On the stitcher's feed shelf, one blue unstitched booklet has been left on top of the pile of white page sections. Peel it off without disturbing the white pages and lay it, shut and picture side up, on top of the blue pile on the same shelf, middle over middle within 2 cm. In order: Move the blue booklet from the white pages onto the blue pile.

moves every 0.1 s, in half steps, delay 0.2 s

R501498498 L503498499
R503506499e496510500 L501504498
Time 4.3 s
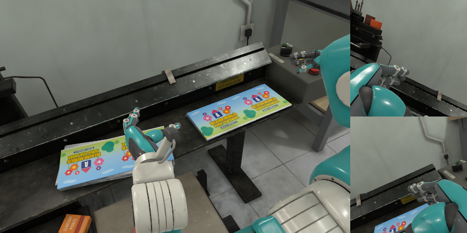C542 R567589388405528513516508598064t510492581i514569582m503570583r492570580l481569568e628621367 L486573329540519590590511457064t510508581i514431582m503430583r492430580l481431568e490621278

R502520501e487530502 L500520500e500520500
R500538500e481550505 L502538501e499538502
R500548500e483560506 L502548501e498548503
R502550501498500499500e478564506 L501548498e498550503
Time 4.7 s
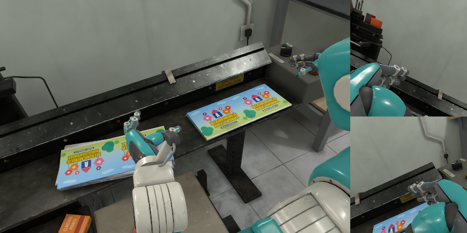C542 R567593388405528513516508598064t510492581i514569582m503570583r492570580l481569568e627624367 L486577329540519590590511458064t510508581i514431582m503430583r492430580l481431568e491623278

R501548503e480558507 L502542497e497544505
R500538504498500499500e485542510 L505530496e494532503
hold
hold
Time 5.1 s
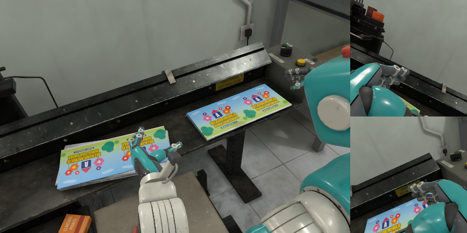C542 R566604389405529513516509598064t510492581i514569582m503570583r492570580l481569568e623636368 L486587329540520590590510457064t510508581i514431582m503430583r492430580l481431568e490633279

R502498497 L502498497
hold
hold
hold
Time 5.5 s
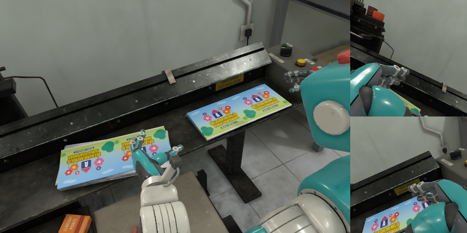C542 R566604389405529513516509598064t510492581i514569582m503570583r492570580l481569568e622639369 L486587329540519590590511458064t510508581i514431582m503430583r492430580l481431568e490635279

Lt511494501i500495498m500498500
Lt531475498i502487493m500489498r500495498l499499499
Lt539455486i503481488m500480494r498486494l497496497
Lt525442473i503479483m500475487r498483491l495492493
Lt499448471i502486488m500483490r497484489l494489491
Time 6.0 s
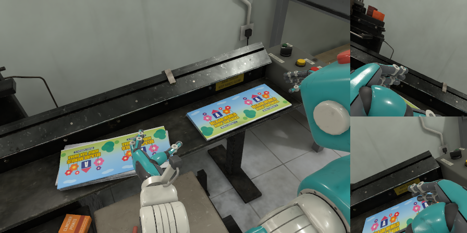C542 R566605389405529513516509598064t510492581i514569582m503570583r492570580l481569568e622639369 L486587329540519590590511458064t524500583i514425580m503426582r492429580l481431568e490635279

Lt487467481m500491493r498489491l495491491
Lt489486492m500495496r499495496l497496496
Lt494496499i501502502m500503502l499499498
Lt495503506i501508508m500534514r501514510l500505504
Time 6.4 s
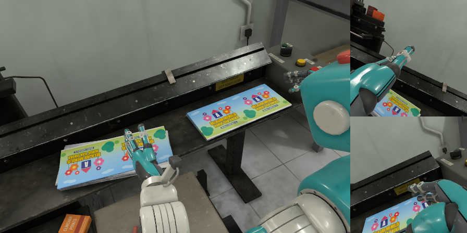C542 R566605389405529513516509598064t510492581i514569582m503570583r492570580l481569568e622639369 L486587329540519590590511457024t545438553i517406565m502402571r489409568l475422560e490635279

Lt491508509i502513510m501566501r503550510l504529510
Lt486512509i501516511m501563472r505566484l509550495
Lt485510506i501509506m500537462r504549462l510545472
Lt491506502i500507503r502518464l510521467
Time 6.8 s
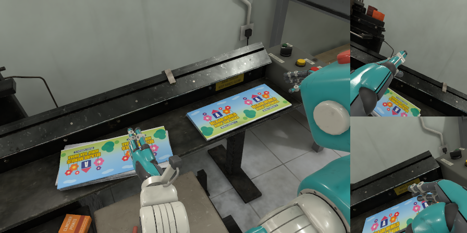C542 R566605389405529513516509598064t510492581i514569582m503570583r492570580l481569568e622639369 L486587329540519590590511457002t536437557i519414572m503437583r490427579l476431567e490635279

Lt496502499i500505502l504503482
Lt499502500m500500496l500500495
Lt500502501m500499497r500500498l500500497
L504496500504504498500l500500499
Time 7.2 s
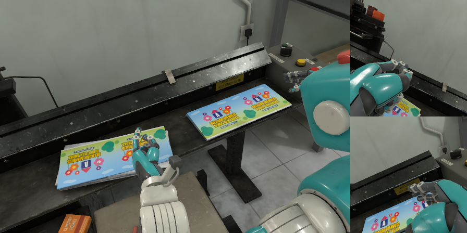C542 R566605389405529513516509598064t510492581i514569582m503570583r492570580l481569568e622639369 L486587329540519590590511458000t522447562i519426579m503474546r494475541l486475539e490635279

L510488506509510489500l500500498
L520478514516522477500l500500499
L527468518523534465500
L530456520532546449500
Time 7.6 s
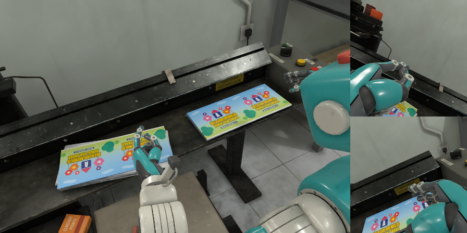C542 R566605389405529513516509598064t510492581i514569582m503570583r492570580l481569568e622639369 L487586330544515589589509455000t522448562i519427580m503473543r494475539l486476537e490635280

L531442518536556433500
L525430512537566415500e493494519
L508422507537574396500e493492519
L482420503532580380500e492494526
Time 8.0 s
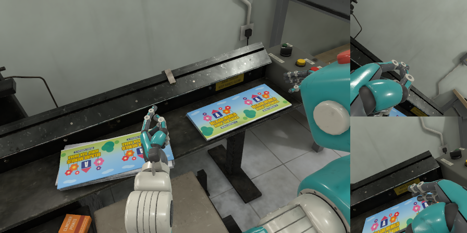C542 R566605389405529513516509598064t510492581i514569582m503570583r492570580l481569568e622639369 L493576334568478570570492429000t522449563i519427580m503473543r494475539l485476536e488634283

L449426508527588365500e492492530
L417440519522592353500e493490533
L387464536517592343500e494488534
L366500556512588336500
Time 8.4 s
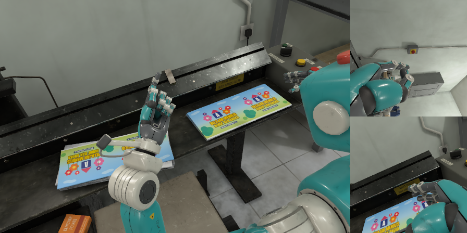C542 R566605389405529513516509598064t510492581i514569582m503570583r492570580l481569568e622639369 L489559334545413520503479402000t522449563i519427580m503473543r494475539l485476536e487632288

L358540577509582332500
L366582591508570329500
L387618596507556331500
L413644591503540338500e496484530
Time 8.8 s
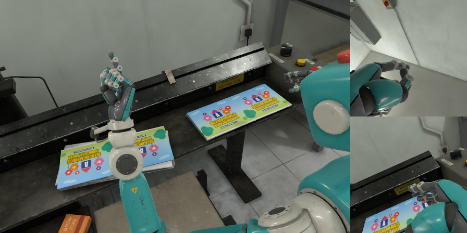C542 R566605389405529513516509598064t510492581i514569582m503570583r492570580l481569568e622639369 L459558346441420515442529423000t522449563i519427580m503473543r494475539l485476536e486629294

L443656575500524348500e497482526
L467658553497506357500e499482522
L491648532493494371500e500482521
L508630514491486391500e499486518
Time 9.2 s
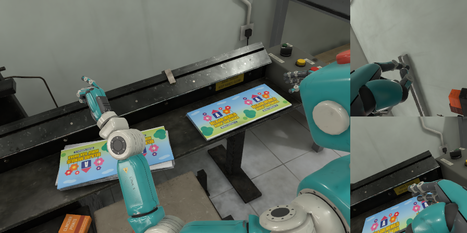C542 R566605389405529513516509598064t510492581i514569582m503570583r492570580l481569568e622639369 L438589366410519539490578439000t522449563i519427580m503473543r494475539l485476536e485626299

L516608500489480411500e500488516
L519586490488478428500e501490514
L520562489490482446500e502494513
L516540488491486463500e500494512
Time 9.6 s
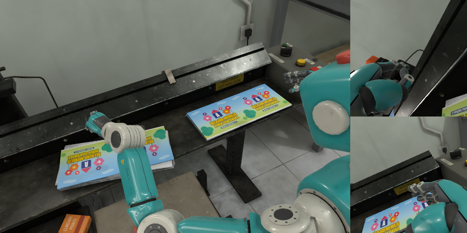C542 R566605389405529513516509598064t510492581i514569582m503570583r492570580l481569568e622639369 L439619370451582530555556438000t522449563i519427580m503473543r494475539l485476536e484623302

L508518493495492481500
L505504496
hold
L504498498500500500500
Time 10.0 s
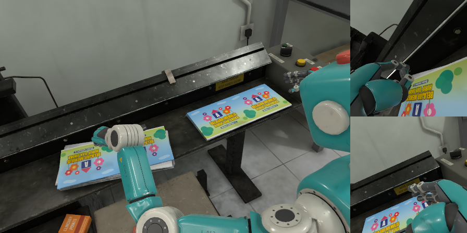C542 R566605389405529513516509598064t510492581i514569582m503570583r492570580l481569568e622639369 L442629368474594520574533442000t522449563i519427580m503473543r494475539l485476536e484621303

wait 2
Le507516516
Le509524524
L501500498e513528526
L501498498e515526530
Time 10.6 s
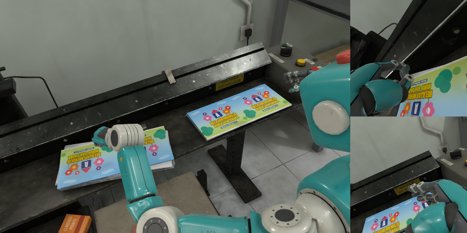C542 R566605389405529513516509598064t510492581i514569582m503570583r492570580l481569568e622639369 L443629368474595520574533442000t522449563i519427580m503473543r494475539l485476536e485622304

Le517526531
L503500499e519524532
L500512507e517518531
L498526520
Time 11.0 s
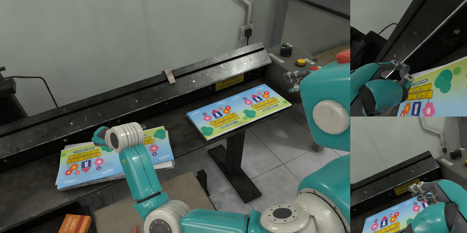C542 R566605389405529513516509598064t510492581i514569582m503570583r492570580l481569568e622639369 L443629368475595520575532442000t522449563i519427580m503473543r494475539l485476536e487628309

L494542534
L493554544
L495552541
L495542532
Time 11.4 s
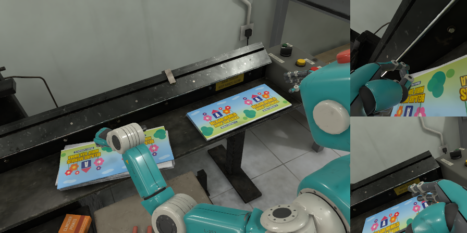C542 R566605389405529513516509598064t510492581i514569582m503570583r492570580l481569568e622639369 L442635372475595520575532442000t522449563i519427580m503473543r494475539l485476536e490631314

L497530517
L501522505
L505514496
L505508491
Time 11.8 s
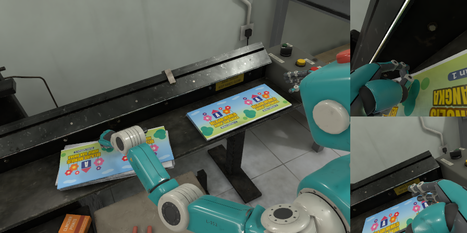C542 R566605389405529513516509598064t510492581i514569582m503570583r492570580l481569568e622639369 L440644379475595520575532442000t522449563i519427580m503473543r494475539l485476536e493630319

L506504482
L509500473
L511498465
L510498462i499501501
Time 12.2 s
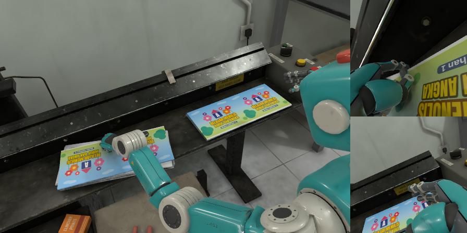C542 R566605389405529513516509598064t510492581i514569582m503570583r492570580l481569568e622639369 L441647378475595520574532442000t522449563i519427580m503473543r494475539l485476536e493633318

L508488470i499502501
L507476481
L510468478505504503500i500501500
L513464466513512510500
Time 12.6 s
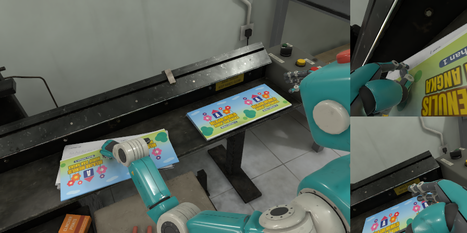C542 R566605389405529513516509598064t510492581i514569582m503570583r492570580l481569568e622639369 L442646372474595520574533442000t522449563i519427580m503473543r494475539l485476536e492636311

L518470457518520513500
L519478455522524515500i500499500
L518484457523524516500
L519490460523524516500
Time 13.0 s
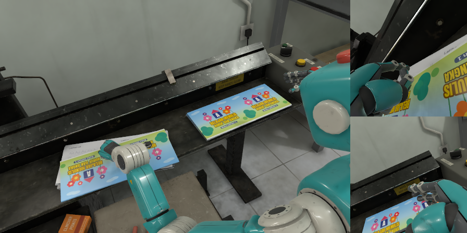C542 R566605389405529513516509598064t510492581i514569582m503570583r492570580l481569568e622639369 L444640366471591530568541439000t522449563i519428580m503473543r494475539l485476536e490638302

L519494460523524516500
L518496457521526516500
L518500453521526516500
L519504451523526516500
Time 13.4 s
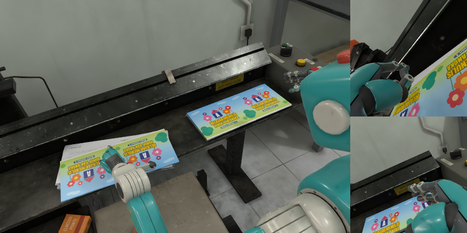C542 R566605389405529513516509598064t510492581i514569582m503570583r492570580l481569568e622639369 L448637358469581550551559437000t522449563i519427580m503473543r494475539l485476536e492642287

L518508448523524516500
L517512447522524515500
L513514450520520514500
L512514456518518513500
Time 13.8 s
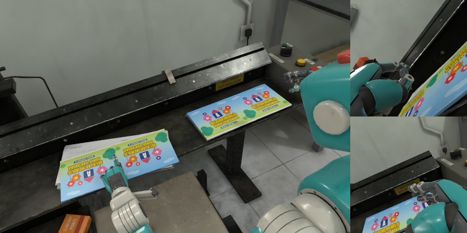C542 R566605389405529513516509598064t510492581i514569582m503570583r492570580l481569568e622639369 L451637348471568568531574440000t522449563i519427580m503473543r494475539l485476536e497642272

L511510474511514509500
L508504491505506503500
hold
hold
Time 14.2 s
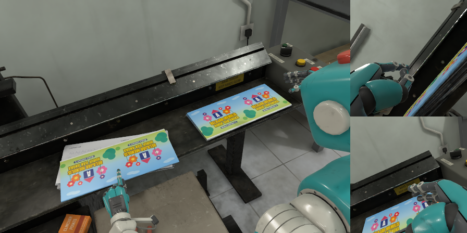C542 R566605389405529513516509598064t510492581i514569582m503570583r492570580l481569568e622639369 L453640340475557579517583446000t522449563i519427580m503473543r494475539l485476536e504649271

hold
hold
hold
L503496499
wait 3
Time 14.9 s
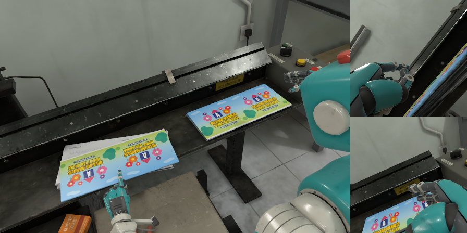C542 R566605389405529513516509598064t510492581i514569582m503570583r492570580l481569568e622639369 L454640340475556579517583447000t522449563i519427580m503473543r494475539l485476536e504650272

hold
Lt499508508i499501500m500501505
Lt496526519i498502501m500497521r500500501l500500501
Lt493543520i498502502m500480536r500499502l500499502
Lt491545511i498502501m501458532r500499503l501499502
Lt491537501m501460518r500499503l501499502
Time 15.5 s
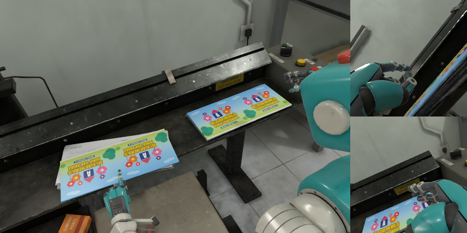C542 R566605389405529513516509598064t510492581i514569582m503570583r492570580l481569568e622639369 L454640340475556579517583447000t521457572i518428581m503475550r494475539l485476536e504650271

Lm501477503r500499503l500499502
Lm500491500l500500501
Ll500500501
L503500499503500502500t500496501i500499500m500501500
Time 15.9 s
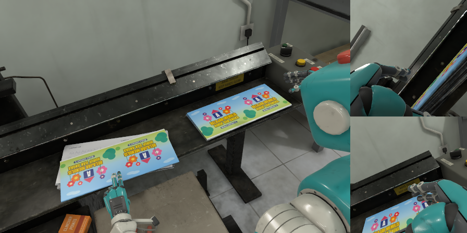C542 R566605389405529513516509598064t510492581i514569582m503570583r492570580l481569568e622639369 L454640340475556579517583447062t511504582i516433583m504433583r494474543l486474539e504650271

L504504500510500503500t500490502i500501500m500506500r500500499l500500499
L502506504515498506500t500494501i500503500m500504500r500499500l501500500
L501508510517498507500t500498500i500504500m500504500r500499500
L501510514517498507500t500498500i500502500m500502500
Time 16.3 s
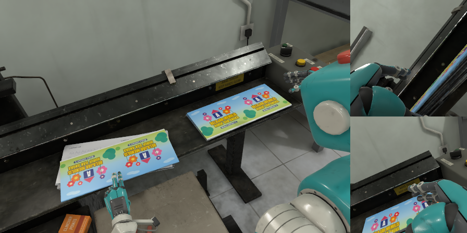C542 R566605389405529513516509598064t510492581i514569582m503570583r492570580l481569568e622639369 L454641340474553581516585449061t510503582i516433583m504433583r494474544l486474539e505651273

L502510517518498506500t500500499r500501500
L501510519518498506500t500497500i500504500m500505500r500501500
L498510520518498506500t500497500
L498508520516498505500t500496500i500510500m500505500
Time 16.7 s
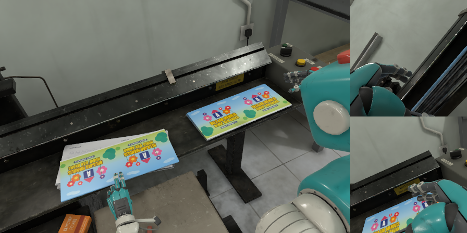C542 R566605389405529513516509598064t510492581i514569582m503570583r492570580l481569568e622639369 L454643343471542586513591460053t510499583i516436583m504437583r494473544l487474539e509657280

L498504520510498503500i500504500m500505500
L498500520t500491500i500509500m500505500
L495500516t500496500i500504500m500505500
L496498511t500490500i500504500m500505500
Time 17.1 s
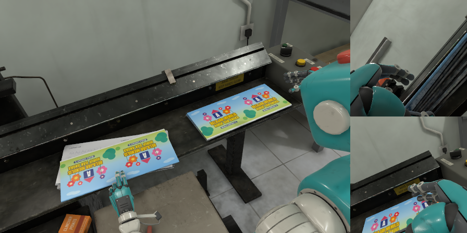C542 R566605389405529513516509598064t510492581i514569582m503570583r492570580l481569568e622639369 L453644347468531590511595470042t510496582i515445583m504443583r494474544l486474539e511659289

L498498508t500497500i500506500m500505500
L500498504t500496500m500505500
Lt500498499i500502499m500501499
Lt500491498i500503499m500504499r500500499l500500499
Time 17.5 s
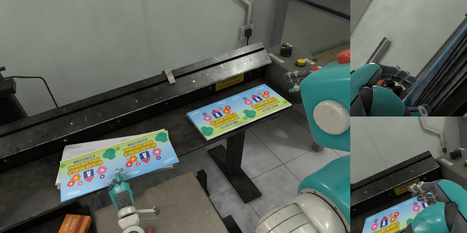C542 R566605389405529513516509598064t510492581i514569582m503570583r492570580l481569568e622639369 L452644350468531589511595470028t510487582i515450583m504449583r494474544l486474539e509659291

Lt500499500i500502500m500501500r500499500l499500500
Lt500495499i500504499m500503499r500500499l500500499
Lt500498500i500504500m500504500r500500501l500500501
Lt500497500i500504500
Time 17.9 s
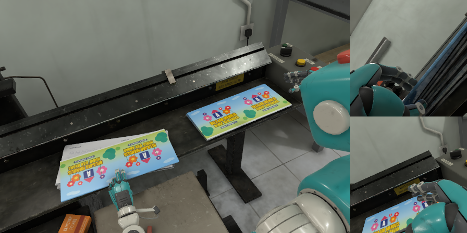C542 R566605389405529513516509598064t510492581i514569582m503570583r492570580l481569568e622639369 L452644351468531589511595470018t510482581i516455582m504453582r494474543l486474539e509659291

Lt500498501m500503501
Lt500498501i500504501m500504501
Lt500497500i500504500m500504500
Lt500495500i500505500m500505500
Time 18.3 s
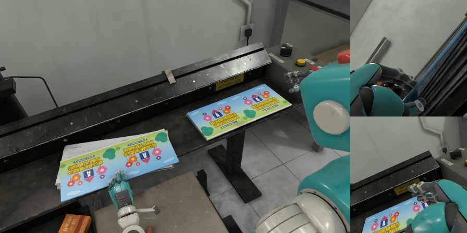C542 R566605389405529513516509598064t510492581i514569582m503570583r492570580l481569568e622639369 L452644351468531589511595470012t510480582i516460582m504457582r494474544l486474540e509659291

Lt500495500i500506500m500505500
Lt500496500i500501500m500505500
L501498498502500501500t500495500
L502492501503500502500t500495498i499506498m500503498r500500499l500500499
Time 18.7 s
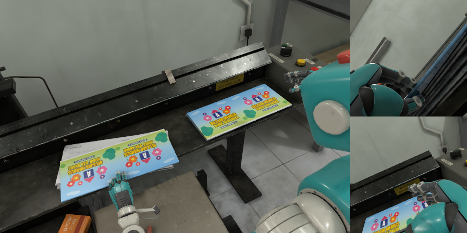C542 R566605389405529513516509598064t510492581i514569582m503570583r492570580l481569568e622639369 L452644351468531589511595470003t510475582i516463584m504462583r494474544l486474540e509659291

L501480503506500501500t501490496i498509497m500505497r500500498l500500498
L500462504513500505500t501488495i498509497m500506497
L499444506519500507500t501487495r500500498l501500498
L503434511523500509500r500500498
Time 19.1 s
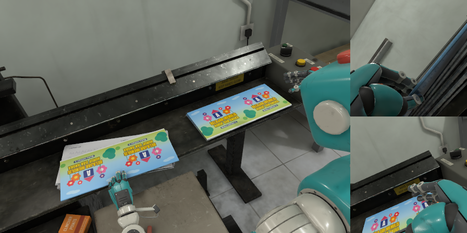C542 R566605389405529513516509598064t510492581i514569582m503570583r492570580l481569568e622639369 L452643351468529590510596473001t510475582i516465583m504464583r494474543l486474539e509659292

L513428514525500510500l501500498e494496527
L533436519525500510500r500500498e508504526
L554448527521498508500
L558464527515498506500t502489496m499507496r500500498l500500498
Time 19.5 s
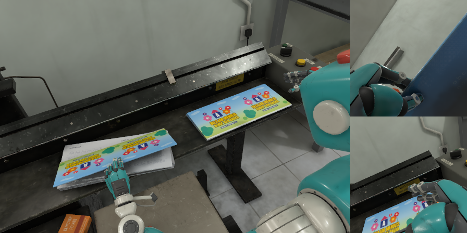C542 R566605389405529513516509598064t510492581i514569582m503570583r492570580l481569568e622639369 L452629354467513593504599488000t510474582i516465583m505464583r494474541l487474537e508658297

L551476523510498503500
L534486513
hold
Lt504489496i498506498r500499499l500499500
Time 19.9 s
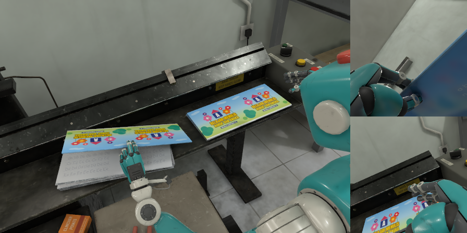C542 R566605389405529513516509598064t510492581i514569582m503570583r492570580l481569568e622639369 L463621359465501594500600499000t509473582i516466583m505463583r494474539l486474535e514661301

hold
hold
hold
L520498509
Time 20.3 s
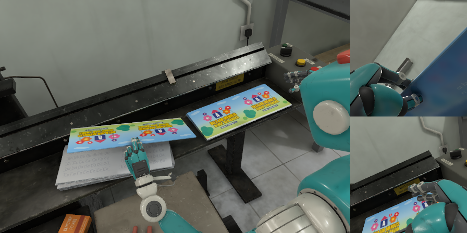C542 R566605389405529513516509598064t510492581i514569582m503570583r492570580l481569568e622639369 L465621360465500594500600500000t510474582i516465583m505463583r494473538l486474534e515661301

L544500521
L569500533502498501500e533514498
L588498539500496500500e536514493
L598498543500496500500e539512497
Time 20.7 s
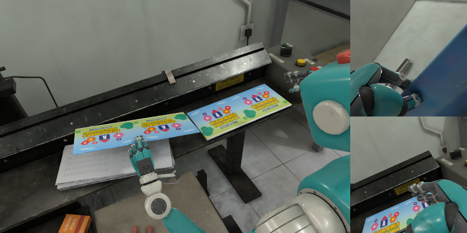C542 R566605389405529513516509598064t510492581i514569582m503570583r492570580l481569568e622639369 L469621362465500594500600500000t510474582i516465583m505464583r494473538l486473534e517662301

L600500544500496500500e540510507
L599502545498496499500e535508511
L599500545e529504514
L598500543497498501500e519500515
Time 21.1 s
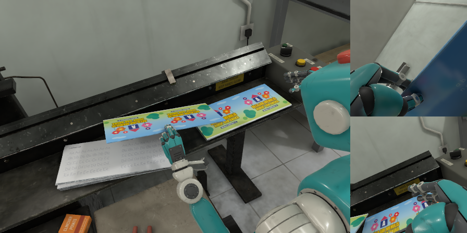C542 R566605389405529513516509598064t510492581i514569582m503570583r492570580l481569568e622639369 L488621371462501593501600500000t510474582i516465583m505464583r494473538l486473534e525665300

L598500543497498501500e511498520
L598504543498498499500e505496528
L598506543497498498500e505494535
L598506543e506490542
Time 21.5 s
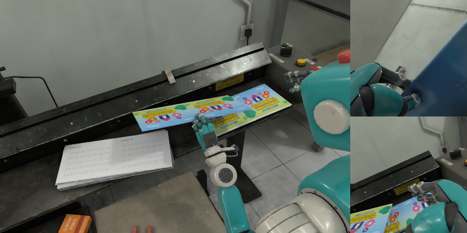C542 R566605389405529513516509598064t510492581i514569582m503570583r492570580l481569568e622639369 L509622381460503592501600498000t510474582i516465583m505464583r494473538l486473534e530665302

L598508543497500498500t504489496i499505498m498507496r499499499e506486550
L596514542495500497500e511482553
L594520538492502498500e519480550
L583538532489502496500e517482542
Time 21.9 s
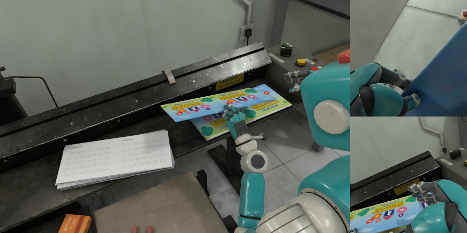C542 R566605389405529513516509598064t510492581i514569582m503570583r492570580l481569568e622639369 L530624390459505591503600495000t510474582i516465583m505464583r494473537l486473534e532663311

L568554523485500494500i498507498m501504498e511484534
L541564505480500491500e500492516
L518564492476500489500e491500499
L505552487478500490500t501488495m499505497e486502496
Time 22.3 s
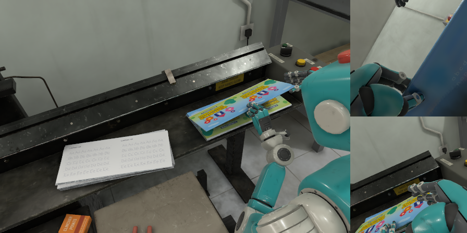C542 R566605389405529513516510598064t510492581i514569582m503570583r492570580l481569568e622639369 L547632397459514590506599487000t512474582i517464584m503465582r493472537l486473534e535660319

L502536489483502493500e487500499
L501524494e493498500
L500518496497500498500t501491497i499504499m500503499e497498501
Lt501496499i500501500m500501500e502500501
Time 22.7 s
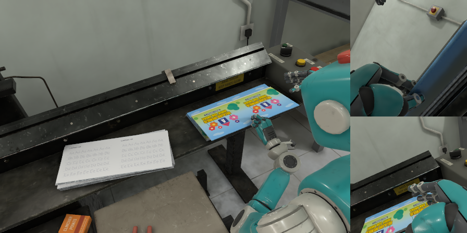C542 R566605389405529513516509598064t510492581i514569582m503570583r492570580l481569568e622639369 L550644396461530587512596473000t511475582i517465583m503465582r493472537l486473534e533660319

Lt500501500i500499500m500499500
Lt500503500i500497500m500497500
Lt500504500i501493501m500495500
Lt500507499i499488499m501492500r500500502l500500501
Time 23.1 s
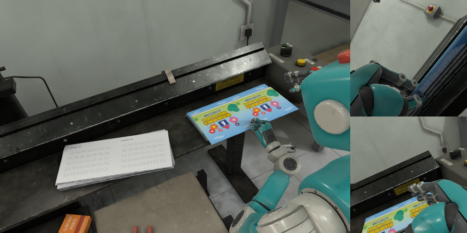C542 R566605389405529513516509598064t510492581i514569582m503570583r492570580l481569568e622639369 L550646396461531587513595472002t511476583i517465584m503465582r493472537l486473534e532660318

Lt499504499m501495500r500501502l500501503
Li499494499r500500503
Lt499500500i500500499r500500503
Lr500500502l500500501
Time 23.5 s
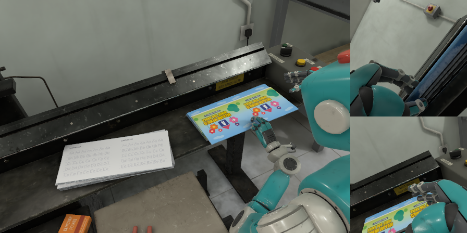C542 R566605389405529513516510598064t510492581i514569582m503570583r492570580l481569568e622639369 L550646396461531587513595471016t511482582i516456583m504457582r493472539l486474535e532660318

Ll500500501
L504500489t500499500i500501500r500500501
L509500477r500500501l500500501
L513498470r500500501
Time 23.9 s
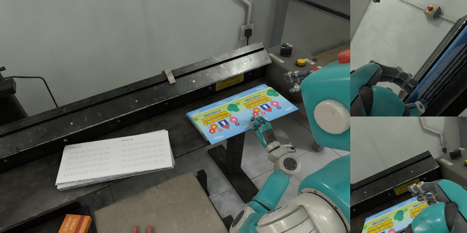C542 R566605389405529513516509598064t510492581i514569582m503570583r492570580l481569568e622639369 L550646396461531587513595471016t510482582i516456582m504457582r493473541l486474538e533660318

L514496469r500500501l501500501
L511492474
L506488482
L502490492
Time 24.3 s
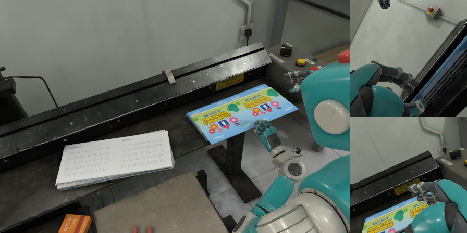C542 R566605389405529513516509598064t510492581i514569582m503570583r492570580l481569568e622639369 L553646390461531587513595471015t510482582i516456583m504457582r493473542l486474539e533662315

L500494496
hold
hold
hold
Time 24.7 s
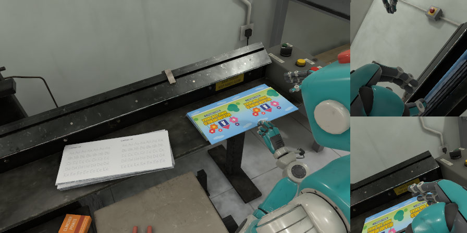C542 R566605389405529513516510598064t510492581i514569582m503570583r492570580l481569568e622639369 L553645388461531587513595471015t510481582i516456583m504457582r493473543l486474539e534662314

hold
hold
L497500498
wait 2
L499498497
hold
L503496502
L511492513e505490524
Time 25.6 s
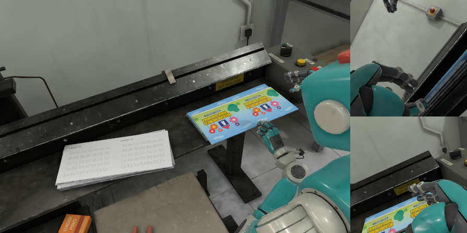C542 R566605389405529513516509598064t510492581i514569582m503570583r492570580l481569568e622639369 L553645388461531587513595471015t510481582i516456583m504457582r493473543l486474539e533662314

L510492522e499484534
L498494527e493484533
L488498525e493486524
L484498523
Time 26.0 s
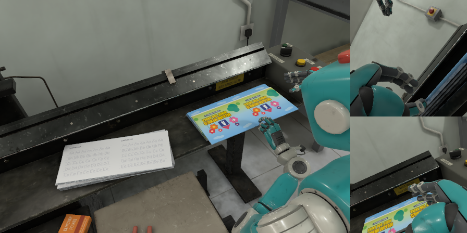C542 R566605389405529513516510598064t510492581i514569582m503570583r492570580l481569568e622639369 L555644392461531587513595471015t510481582i516456583m504457582r493473543l486474539e534661318

L486496520
L487498518
L491498511
L497498505
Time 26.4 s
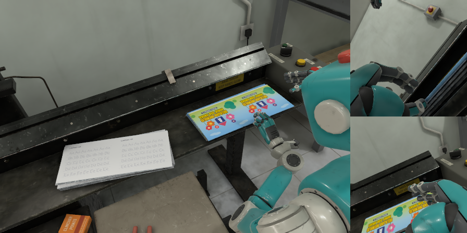C542 R566605389405529513516509598064t510492581i514569582m503570583r492570580l481569568e622639369 L552644397461531587513595471015t510481582i516456583m504457582r493473543l486474539e533658321

hold
hold
hold
L505494480498500499500t500502500i500499500m500498500
L511486460495500497500t500507500i500494500m500493500
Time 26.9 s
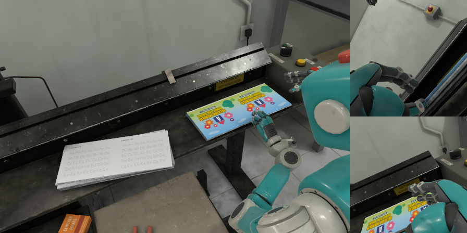C542 R566605389405529513516509598064t510492581i514569582m503570583r492570580l481569568e622639369 L551644399461531587513595471015t510481582i516456583m504457582r493473543l486474539e532658322

L512468443487500495500t500509500i500492500m500491500
L509452436478500490500t500505500i500495500m500495500e508512482
L502442441473500487500t500511500i500489500m500489500e504498505
L496442454471498486500t500505500i500495500m500495500e502484529
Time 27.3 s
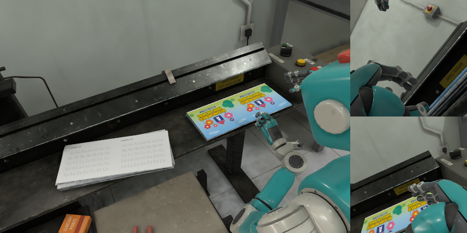C542 R566605389405529513516509598064t510492581i514569582m503570583r492570580l481569568e622639369 L553641392462536585515593467026t510487582i516451583m504451582r493473543l486474539e533660318

L494446466472500488500t500514500i500486500m500486500e504476541
L492452477474500489500t500504500i500496500m500496500e506472545
L490460485478500490500t500511499i500491499m500489500e507472541
L492468491483500493500i500493499e504474533
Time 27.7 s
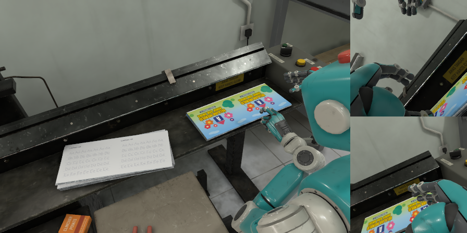C542 R566605389405529513516509598064t510492581i514569582m503570583r492570580l481569568e622639369 L553630382466556575523583449046t510497582i516441583m504441583r493473543l486474539e534658322

L494482494
hold
hold
hold
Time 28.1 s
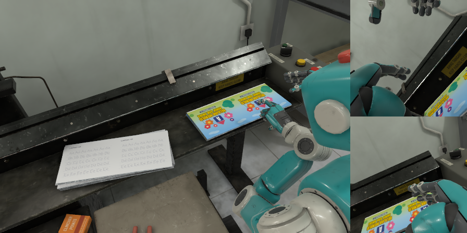C542 R566605389405529513516509598064t510492581i514569582m503570583r492570580l481569568e622639369 L552623380469567568527574439064t510507581i516431582m504431583r493473543l486474539e536653329

hold
hold
hold
hold
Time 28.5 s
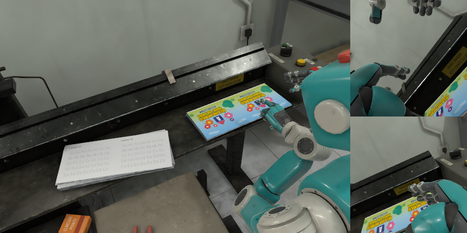C542 R566605389405529513516509598064t510492581i514569582m503570583r492570580l481569568e622639369 L551623380469567568527575439064t510508581i516430582m504431583r493473543l486474539e536653329

hold
hold
hold
hold
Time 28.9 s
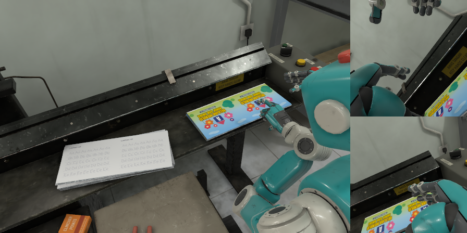C542 R566605389405529513516509598064t510492581i514569582m503570583r492570580l481569568e622639369 L551623380469567568527575439064t510508581i516430582m504431583r493473543l486474539e535653329

done
